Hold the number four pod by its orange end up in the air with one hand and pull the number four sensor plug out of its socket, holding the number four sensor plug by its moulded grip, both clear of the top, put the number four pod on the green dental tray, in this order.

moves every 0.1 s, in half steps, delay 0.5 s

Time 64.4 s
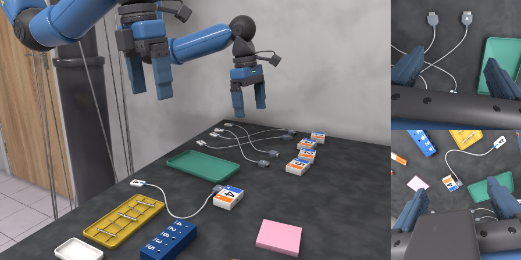C519 R477533393510599499442507581094e408503434 L539562462514599492429504430094e463519505

hold
R498504498494494503500 L494502487498508498500
R495508495485484510460 L487508467494520497500
R488516484474470518460 L478514442489532495500
R479522467465458523460 L469516420487542494460
R469526452459452528500 L463516406485548494460
R463526436457452528460 L460516403485550494473
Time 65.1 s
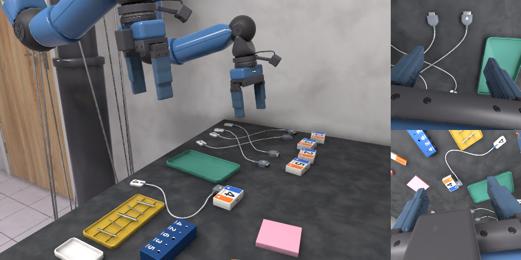C519 R477533392510600497440508580094e408503434 L539562460515598491427504432094e462519505

R462524429457452528460 L460516403485548492500
R460522427455452528470 L458516403483548492500
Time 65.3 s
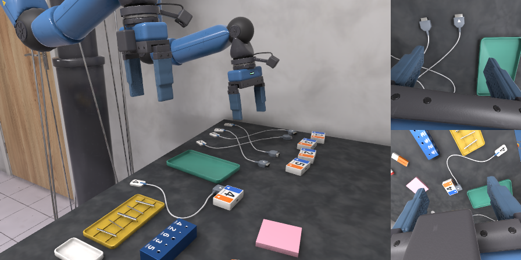C519 R476535391504599489432511572094e409503436 L537564454515598485420503441094e462519506

R465522434455450528500 L458518403483550494500
R472522445455450528500 L461520405483554492500
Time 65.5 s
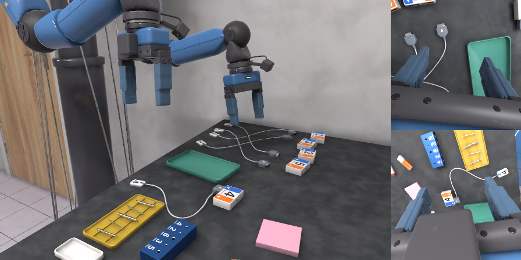C519 R472538386497596474418513556073e407505438 L533566444514596478410503456065e462519506

R485520466455450528500 L461524407481560491500
R498520488457450528500 L461530410479566491500
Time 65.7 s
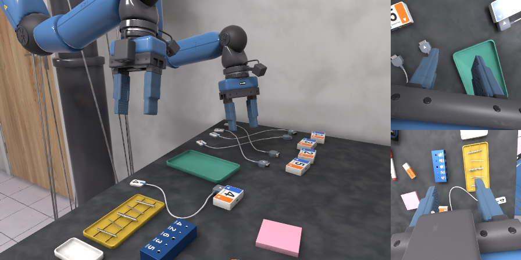C519 R468541378493591458408511539054e404507440 L528568434512595470404503473053e463519505

R514520510457450528500 L472530431479562493500
R524520531455452526500 L484526460483548494500
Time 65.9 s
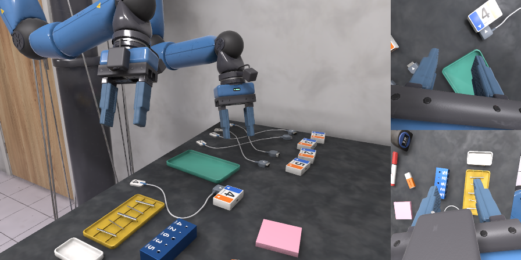C519 R464543371493582443402505519040e400510442 L524570423508593463401505491053e465519503

R535520552455452526500 L493518481489530495500
R544518569457450528500
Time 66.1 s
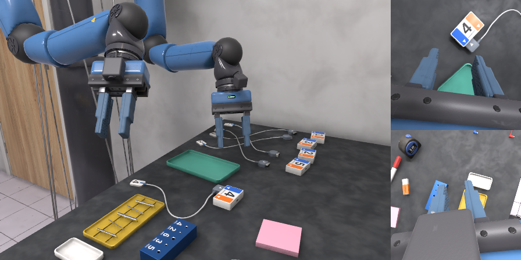C519 R462546366497571429400496500028e394513446 L519573413502590456401508513053e467519500

R549520576457450528500 L500500500498504500500
R549520578457450526500
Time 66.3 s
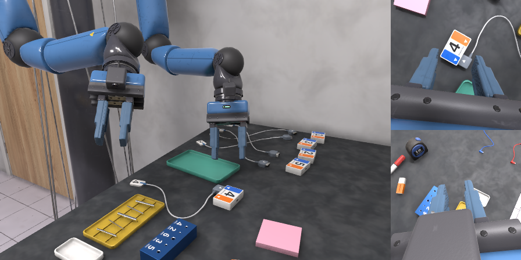C519 R463548367504559419403483483028e390515450 L516576405493586450407513535053e470519496

R546522570457450528500
R540522559459452528500
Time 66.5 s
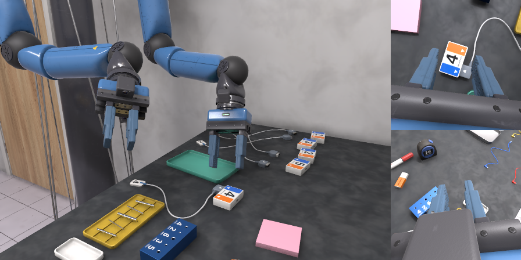C519 R467550372514545412410469470028e385517454 L515578402488584448413516546053e472519495

R530518542465458523500
R518516526472466518500
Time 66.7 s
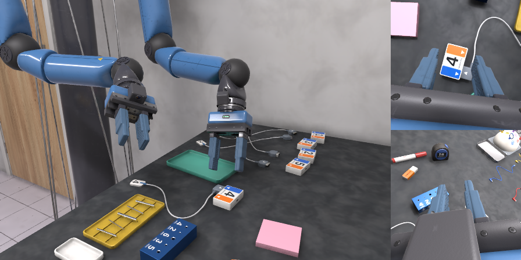C519 R471552378523536410418458462028e383517455 L515579402488584447413517547053e472518494

R506510511483480510500
R501502504493492505500
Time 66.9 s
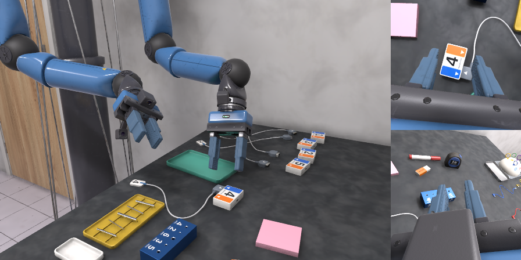C519 R478555389541522411435439455028e380518458 L515578402487584447413517547053e472518494

R500498500498498500500
hold
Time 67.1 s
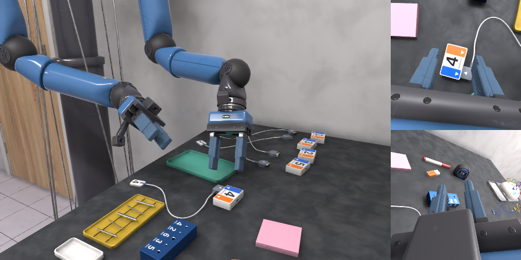C519 R481556393551516415446430454028e379518459 L515579402487584447413516547053e472518494

hold
hold
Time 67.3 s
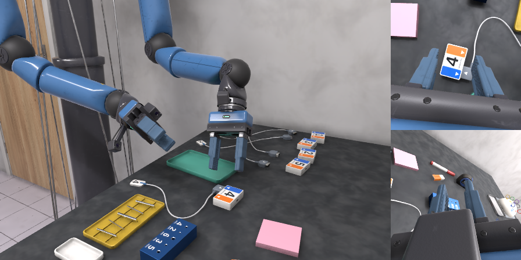C519 R482558395559512420456422456028e377519459 L515579402487584447413516547053e472518494

hold
L497510494501502504500
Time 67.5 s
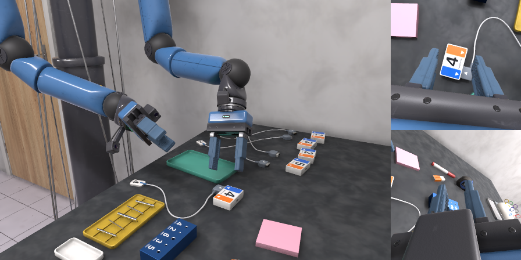C519 R482558395560511421457421456028e376519459 L515579402487584447413516547053e472518494

L496522486503506510500
L497536476504512518500
L496544472505514522500
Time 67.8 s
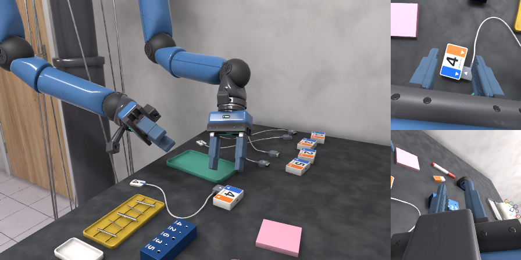C519 R483558395560511421457421456028e376519459 L515579402487584447413516547053e472518494

L495544478502510518500
L492540487502506512500
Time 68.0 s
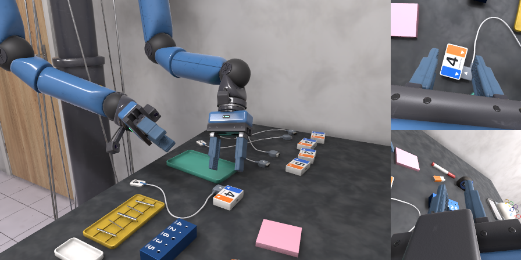C519 R482558395560511421457421456028e376519459 L515580402486584447413515548053e472518494

L493532491
L493524495
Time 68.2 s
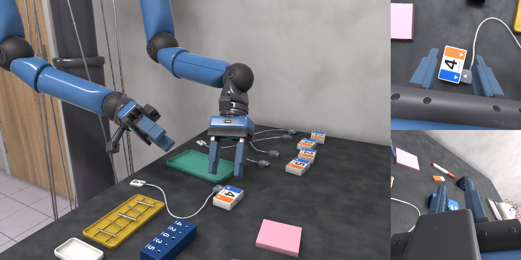C519 R482558395560511421457421456028e376519459 L514583399478584450415509552053e477517489

L495518497
L497510496
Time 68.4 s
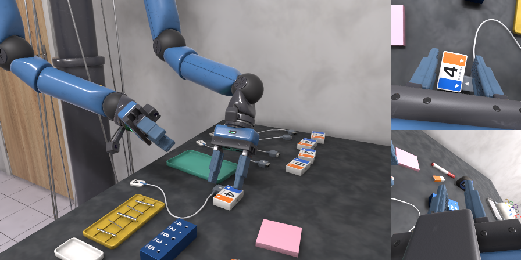C519 R483558395560511421457421456028e376519459 L514589397470582452417502555053e482515483

L500506498
hold
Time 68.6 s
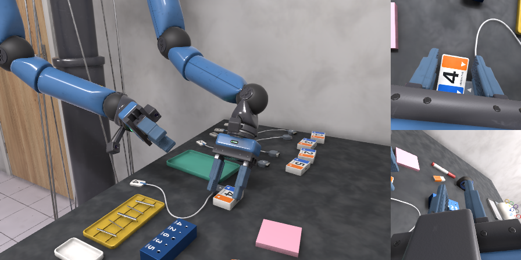C519 R483558395560511421457421456028e377519459 L513592395468582452417500556053e484513480

L500500500
L500498500500500500460
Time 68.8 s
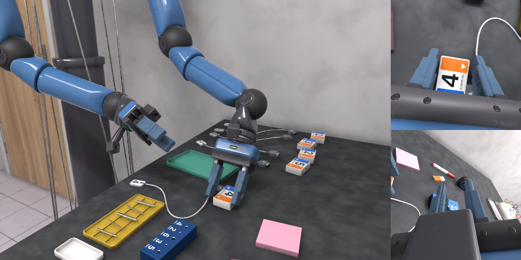C519 R483558395560511421457421456028e377519459 L512594395468582452417500556053e484513479

L500500500500500500460
L500500500500500500460
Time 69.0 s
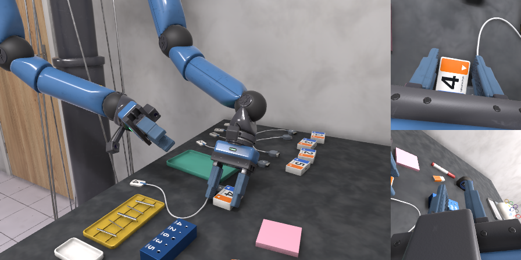C519 R482558395560511421457421456028e376519459 L512595395468582452417500556053e485513478

L500500500500500500460
L500500500500500500490
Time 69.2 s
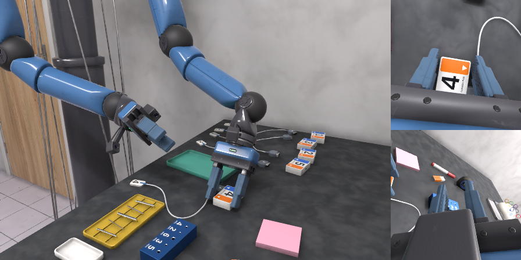C519 R483558395560511421457421456028e376519459 L512595395468582452417500556053e485513478

L500500500500500500490
L500500500500500500490
hold
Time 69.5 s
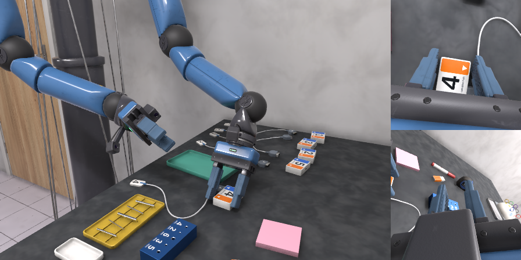C519 R482558395560511421457421456028e376519459 L512595395468582452417500556045e485513478

hold
hold
hold
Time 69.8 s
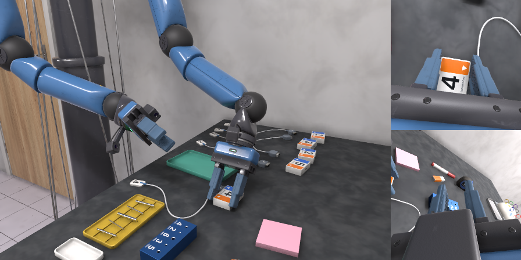C519 R482558395560511421457421456028e376519459 L512595395468582452417500556044e485513478

hold
R505502505497496505500 L500486500
R510506515493490509500 L500470500
R513508524488484514500 L498454498502498500500
R515510532484480518500 L497444494506492501500
R515512538482480519500 L497440490510484503500
R516512540482478519500 L496442484515480504500
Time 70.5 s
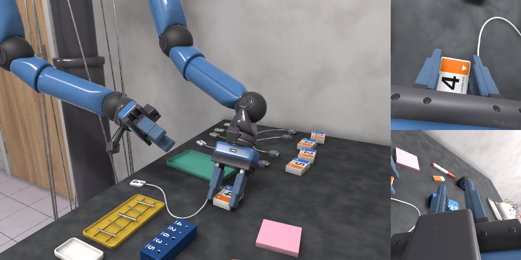C519 R483558395560511421457421456028e376519459 L512595395468582453417500556044e485513478

R517514538482478519500 L493448481519476505500
R521512531482478519500 L495454478519476503500
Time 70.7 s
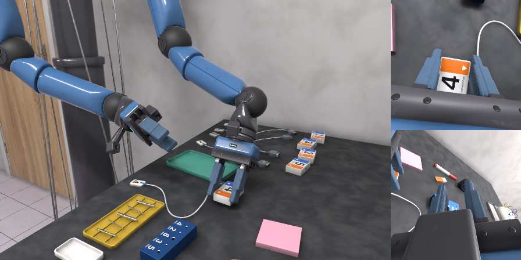C519 R485559398565511425465416458028e376519459 L512590395468582453417500556044e483514480

R524512525482480519500 L496458482512482502500
R527512517480482519500 L496464486508486503500
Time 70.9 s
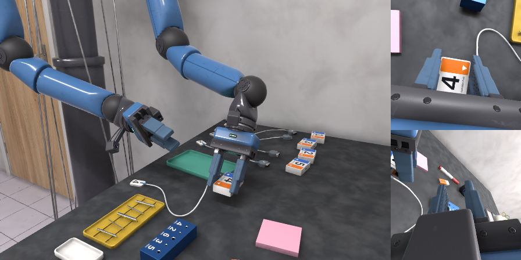C519 R486561402570511429474412461028e376519460 L512583394471584454414497551044e481515482

R529510506482484519500 L497478494
R528508496486488516500 L500492498
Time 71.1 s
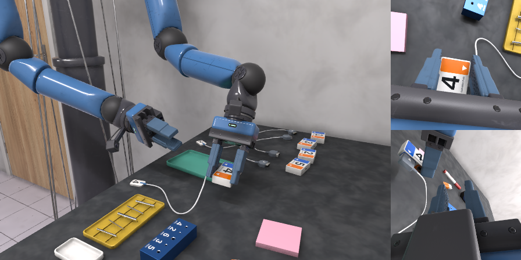C519 R488562407574512434484408465028e375519460 L511577392473586458410492542044e481514480

R518504496491494509500
R506502499496498503500
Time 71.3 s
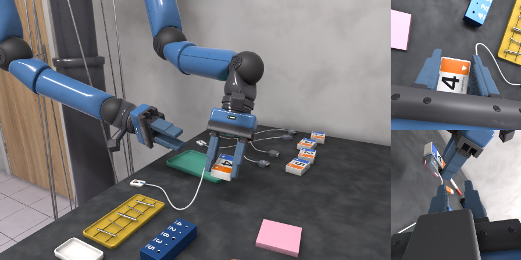C519 R490563409578513438491405469028e375519460 L511574390475588460407490536044e481514480

hold
hold
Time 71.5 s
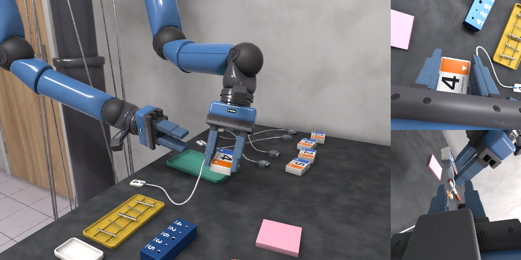C519 R494565410581515443502403478028e378518459 L511570389476589461406488532044e481514478

hold
R500498500
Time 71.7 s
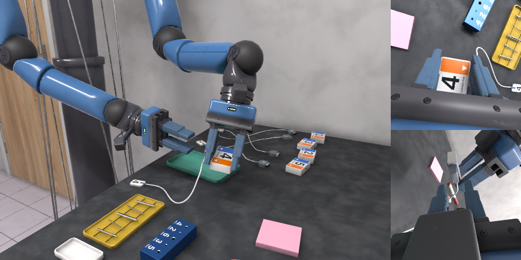C519 R496565409582516445506402481028e380518458 L511570389476589461406488532044e481514478

R508500497
R519502491
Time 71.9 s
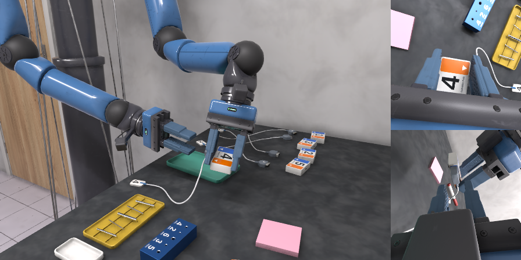C519 R496566410582516445507402482028e380518458 L511570389476589461406488532044e481514478

R530502486
R538506483
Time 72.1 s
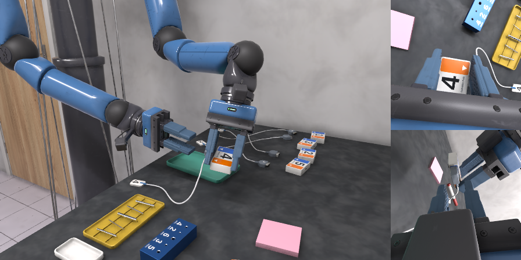C519 R496566410582516445507402482028e380518458 L511570389476589461406488532044e481514478

R538506481
R530506482
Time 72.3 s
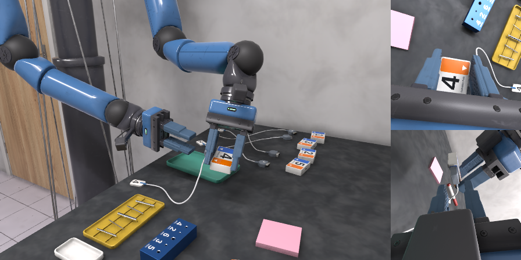C519 R497566409582516445506402482028e381518458 L511570389476589461406488532044e481514478

R520504487
R513502492
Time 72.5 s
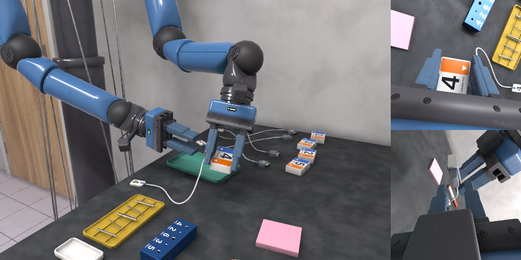C519 R500566408582515445506402482028e385517457 L511570389476589461406488532044e481514478

R507500495
hold
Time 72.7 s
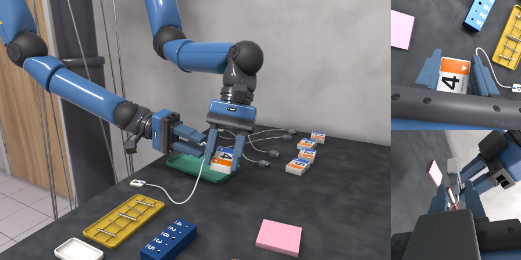C519 R504567406582515445506402482028e391515455 L511570389476589461406488532044e481514478

hold
R500500500500500500472
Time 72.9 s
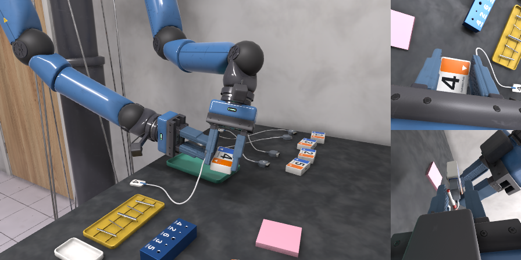C519 R506567404582515445506402482028e393514454 L511570389476589461406488532044e481514478

hold
R502500500
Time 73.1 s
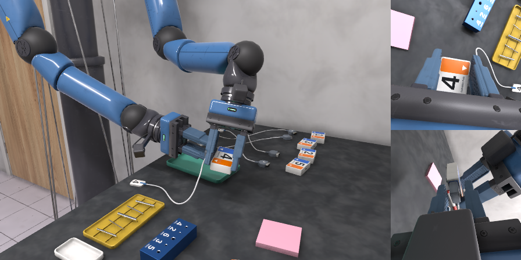C519 R508567403582516445506402482028e396513453 L511570389476589461406488532044e481514478

hold
hold
hold
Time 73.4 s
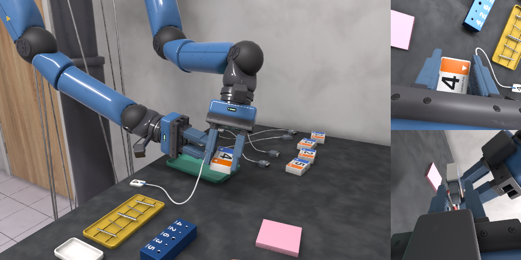C519 R508567403582516445506402482028e396513453 L511570389476589461406488532044e481514478

hold
hold
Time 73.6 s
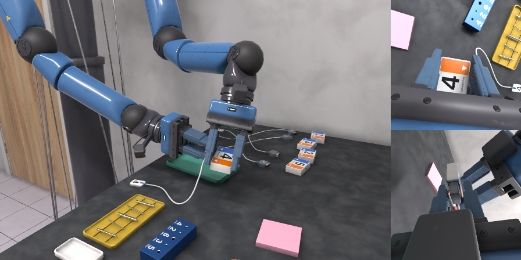C519 R508568403582516445507402482013e396513453 L511570389476589461406488532044e481514478

R496496501
R492496503
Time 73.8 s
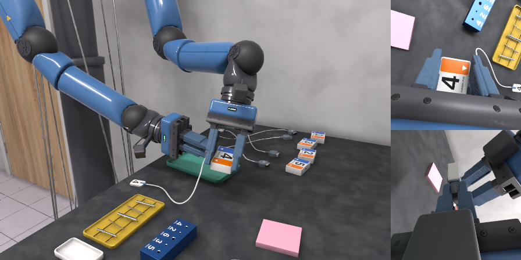C519 R508568403582516445507402482012e396513453 L511570389476589461406488532044e481514478

R486496504
R481494507
R475494508
R473494510
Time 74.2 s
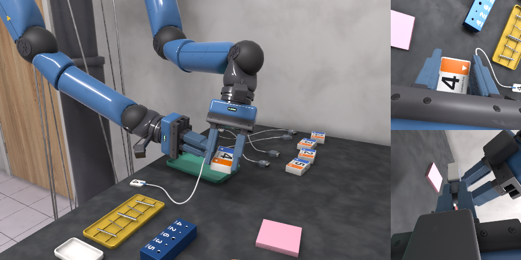C519 R508568403582516445507402482012e396513453 L511570389476589461406488532044e481514478

R477498509 L500498500500500500500
R483498506
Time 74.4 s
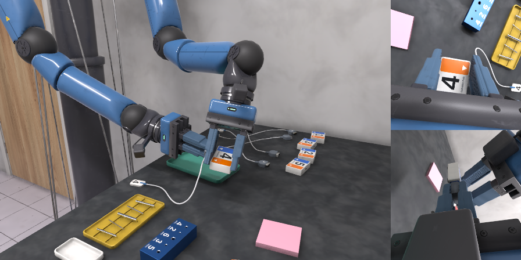C519 R507567404582516445507402481012e395514454 L510570389475589462406487531044e481514478

R490498503
hold
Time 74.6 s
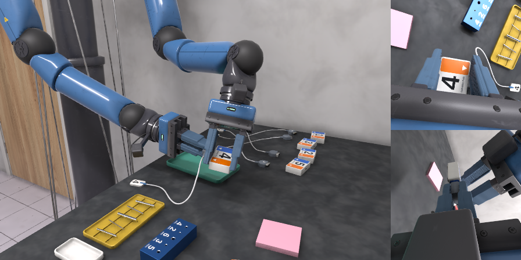C519 R505567404582516445507402481012e391515455 L510570389476589462406488531044e481514478

R498500500
hold
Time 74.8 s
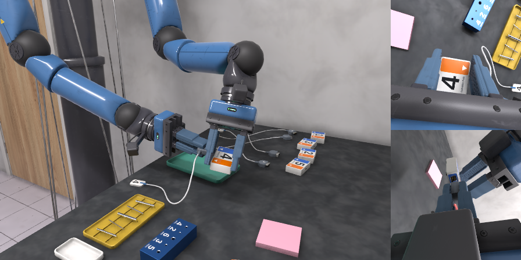C519 R503566405582516445506402482012e388516456 L511570389476589461406488532044e481514478

R500500498498500500500 L504500501
R499502490493504509500 L519500503500502500500
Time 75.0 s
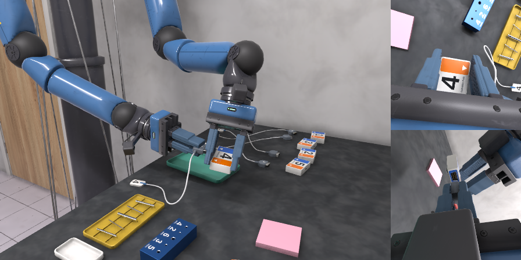C519 R501566406582516445506402482012e387516456 L510570389476589462406488532044e481514478

R495506480486508518500 L536500509498504498500
R494510471478508531500 L550502527494508499500
R491514465474510542500 L553506547492512499500
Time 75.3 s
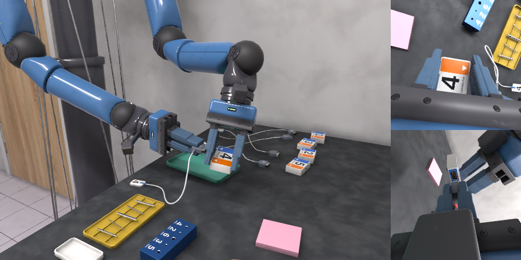C519 R501566406582516445506402482012e386517456 L511570389476589462406488532044e481514478

R492518469476506548500 L533512566492512499500
R490524475479502549500 L508514576494512497500
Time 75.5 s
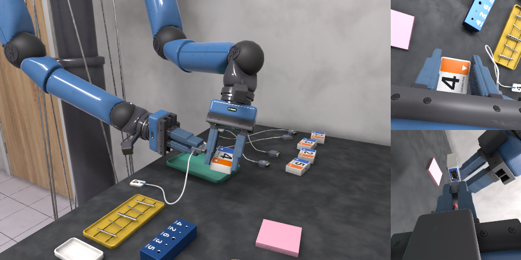C519 R501566405582516444507402483012e386516456 L511570389476589462406488532044e482513477

R492528483481498551500 L485516581494512497500
R491530491485492555500 L471518581494512499500
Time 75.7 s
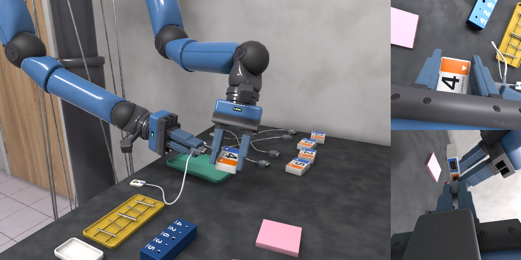C519 R500567403578519441515402489012e387516456 L516570390475589461407489534044e484513478

R496532503489484554500 L463520580494510499500
R497536510493478553500 L460522574494510499500
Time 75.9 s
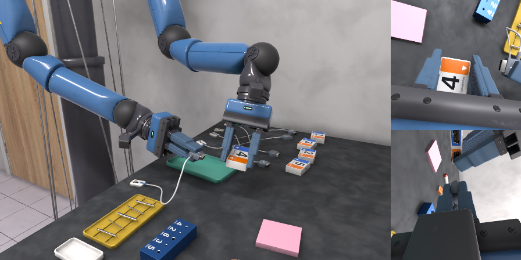C519 R499569399573526436532405498012e389516455 L522571396473587459408490539044e484514482

R502536518495474549500 L456524573494510499500
R506534525498468547500 L451526571496510499500
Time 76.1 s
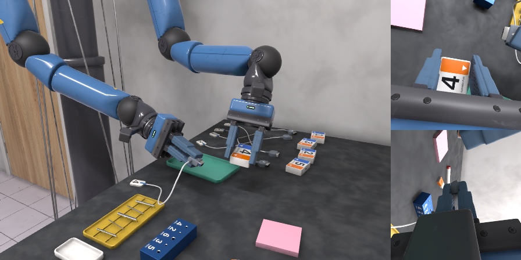C519 R498572396567534434549413505012e391515454 L522573405473587458410493543044e480516488

R509534533500462542500 L449528568496510501500
R511532539501456538500 L448530562494510501500
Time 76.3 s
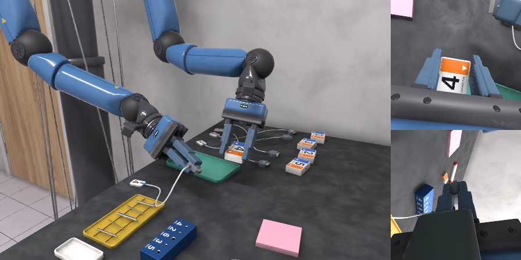C519 R497575395561544434565425511012e393514454 L518575414471586457412494547044e475518494

R511526535500462528500 L454530549494510499500
R510518529500470518500 L466526535496508499500
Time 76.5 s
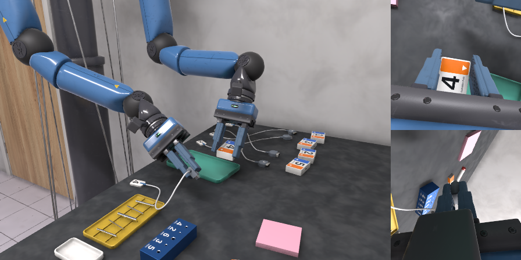C519 R497579397557554439577439519012e395514453 L514578422470585456414496551044e468519500

R506510517501482510500 L482516519
L495506505498502500500
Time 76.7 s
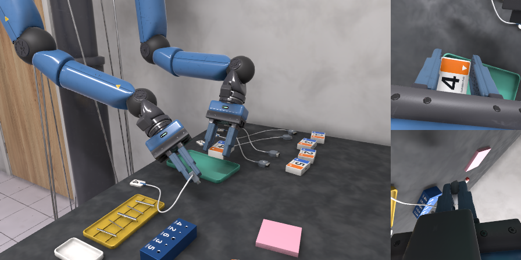C519 R498583400555563445583453529012e397513453 L508581430469584455416497554044e462519505

hold
hold
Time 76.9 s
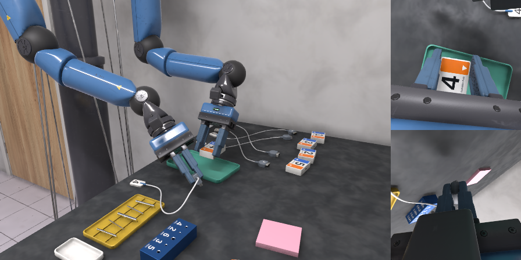C519 R499587404554571454583464542012e398512452 L503584436467583454418499557044e457519509

R498506500 L500508500
R498512500 L498518502
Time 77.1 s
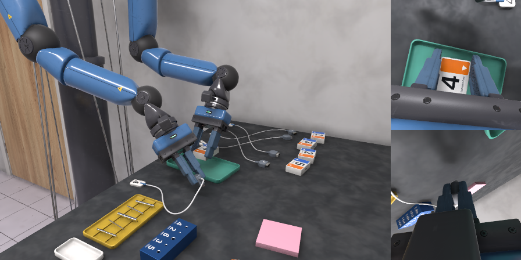C519 R501588407554574460581468550012e399512452 L500587440466582454419500559044e455519510

R500516500 L500526502
R500518502 L500528500
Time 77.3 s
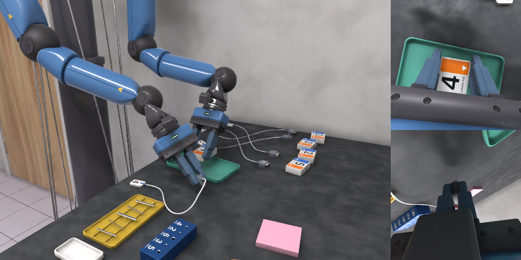C519 R501588407554574461580469551012e399512451 L499587440466582454420500560044e455519510

R500518502 L500522500
R500512500500498500522 L500516500500500500516
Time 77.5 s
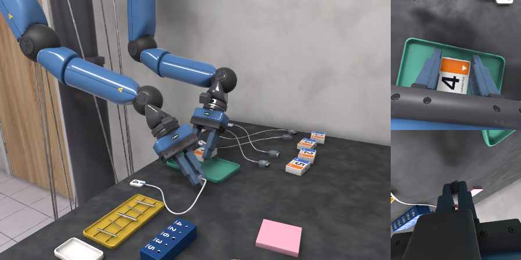C519 R501589407554574461580469551012e399512451 L499587440466582454420500560044e455519510

R500506500 L500508500
hold
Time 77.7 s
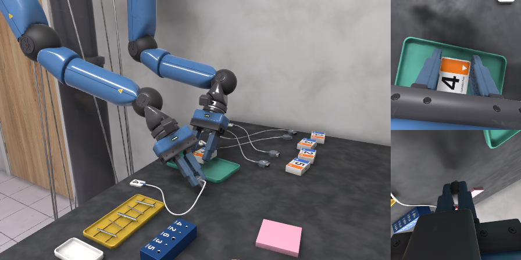C519 R500590407554574460580469551012e401511451 L499590440466582454420500560044e456519510

hold
hold
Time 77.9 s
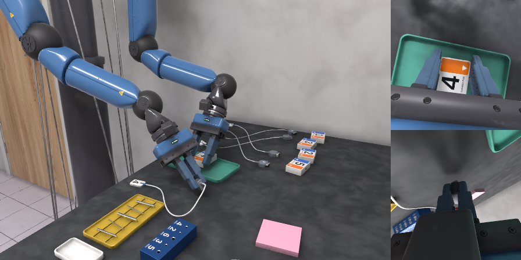C519 R500592407554574460580469551012e402510451 L499593440466582454420500560044e457519509

L500500500
hold
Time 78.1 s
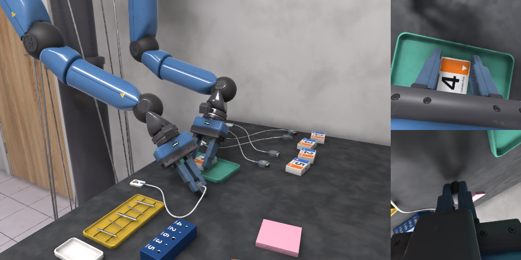C519 R501594407554574461580469551012e402510450 L499594440466582454420500560044e457519509

hold
hold
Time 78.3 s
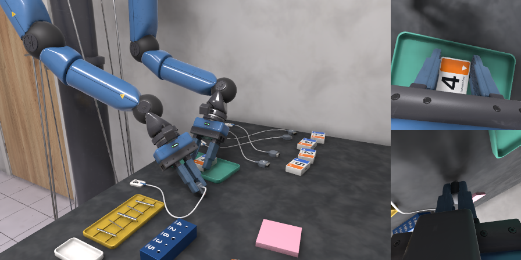C519 R501594407554574461580469552016e402510450 L499594440466582454420500560059e457519509

R496488503 L503486504
R491474505 L505474507
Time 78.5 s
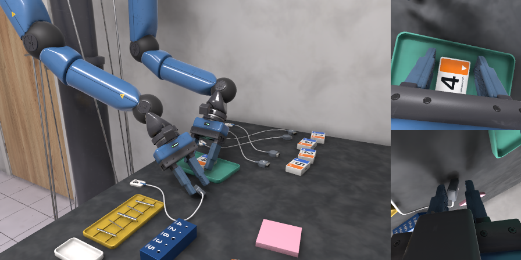C519 R501594407554574461580469552034e402510450 L499594440466582454420500560060e457519509

R487462508 L506462511
R485452510 L508452513
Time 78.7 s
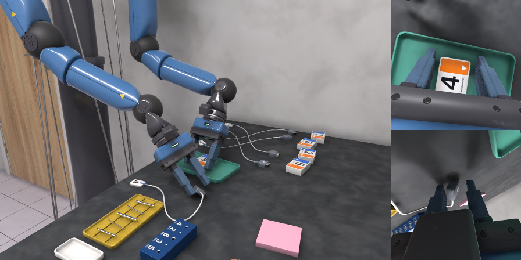C519 R501594407554574461580469552034e402510450 L499595440466582454420500560060e457519509

R482444513 L510442515
R482440515 L510438515
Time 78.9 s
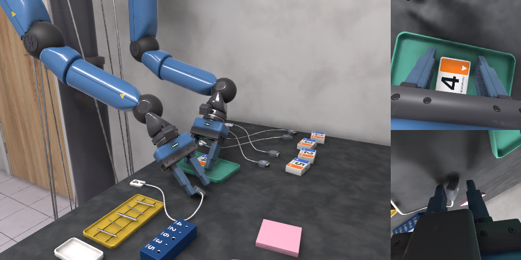C519 R501593407554574461580469551034e401511451 L499594440466582454420500560060e457519509

R486446512 L510446513
R489460508 L507460509
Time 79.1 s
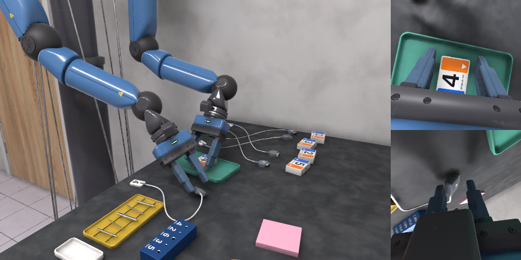C519 R499590408554574461580469551034e397513452 L500591441466582454420500560060e455519510

R492480503 L505478505
hold
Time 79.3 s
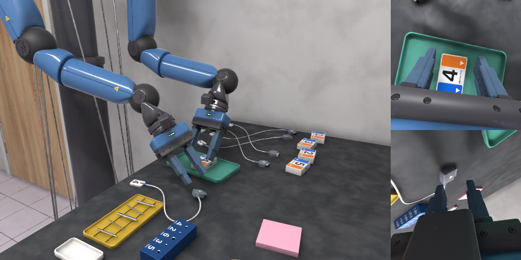C519 R498584409554574461580469552034e392515454 L501585442466582453420500559060e454519510

R500500500
hold
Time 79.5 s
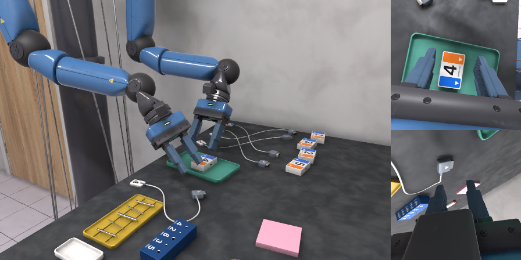C519 R496578411555574461580469552034e388516455 L502578444466582453420501559060e453519510

hold
hold
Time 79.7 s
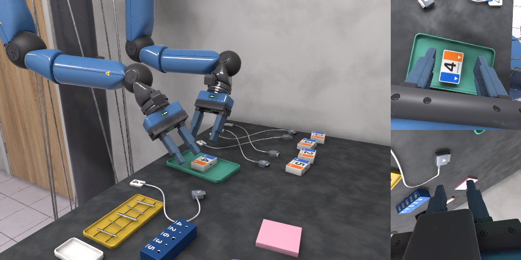C519 R494574412554574461580469552034e387516456 L503574445466582453420501559060e453519510

hold
R500500500
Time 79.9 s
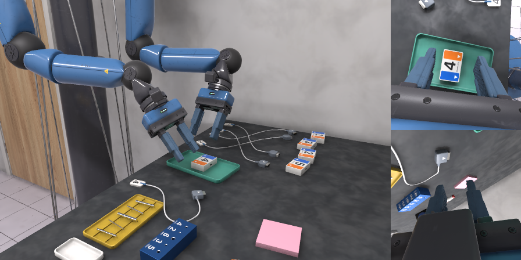C519 R494574412554574461580469552034e387516456 L503574445466582454420500560060e453519510

hold
hold
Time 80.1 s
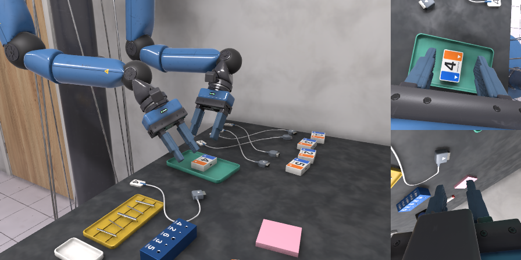C519 R494574412554574461580469552034e387516456 L503574445466582454420500560060e453519510

hold
hold
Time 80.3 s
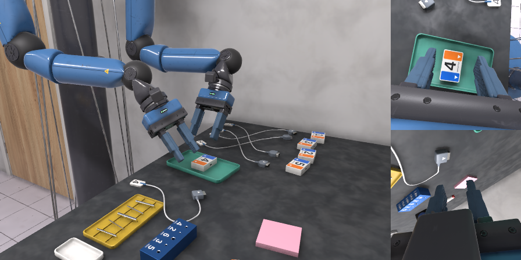C519 R494574412554574461580469552034e387516456 L503574445466582454420500560060e453519510

hold
hold
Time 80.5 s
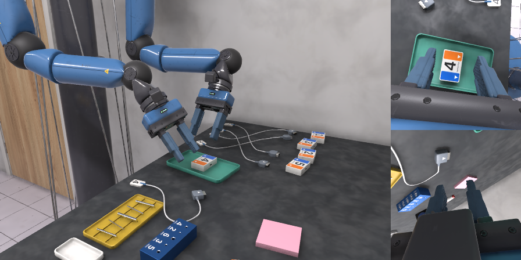C519 R494574412554574461580469552034e387516456 L503574445466582454420500560060e453519510

hold
hold
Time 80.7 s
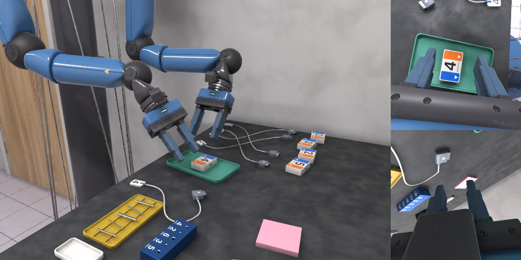C519 R494574412554574461580469552034e387516456 L503574445466582454420500560060e453519510

hold
hold
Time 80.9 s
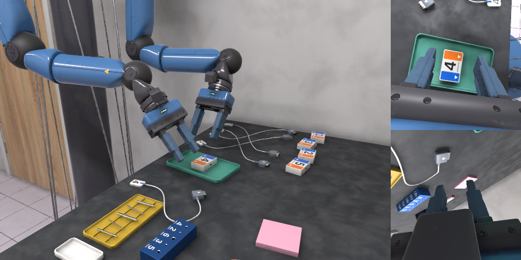C519 R494574412554574461580469552034e387516456 L503574445466582454420500560060e453519510

hold
hold
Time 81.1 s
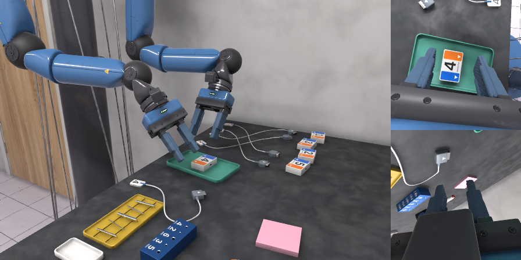C519 R494574412554574461580469552034e387516456 L503574445466582454420500560060e453519510

hold
hold
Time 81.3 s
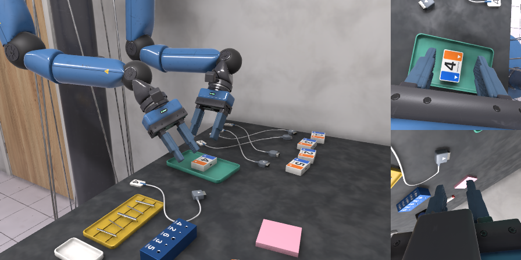C519 R494574412554574461580469552034e387516456 L503574445466582454420500560060e453519510

done
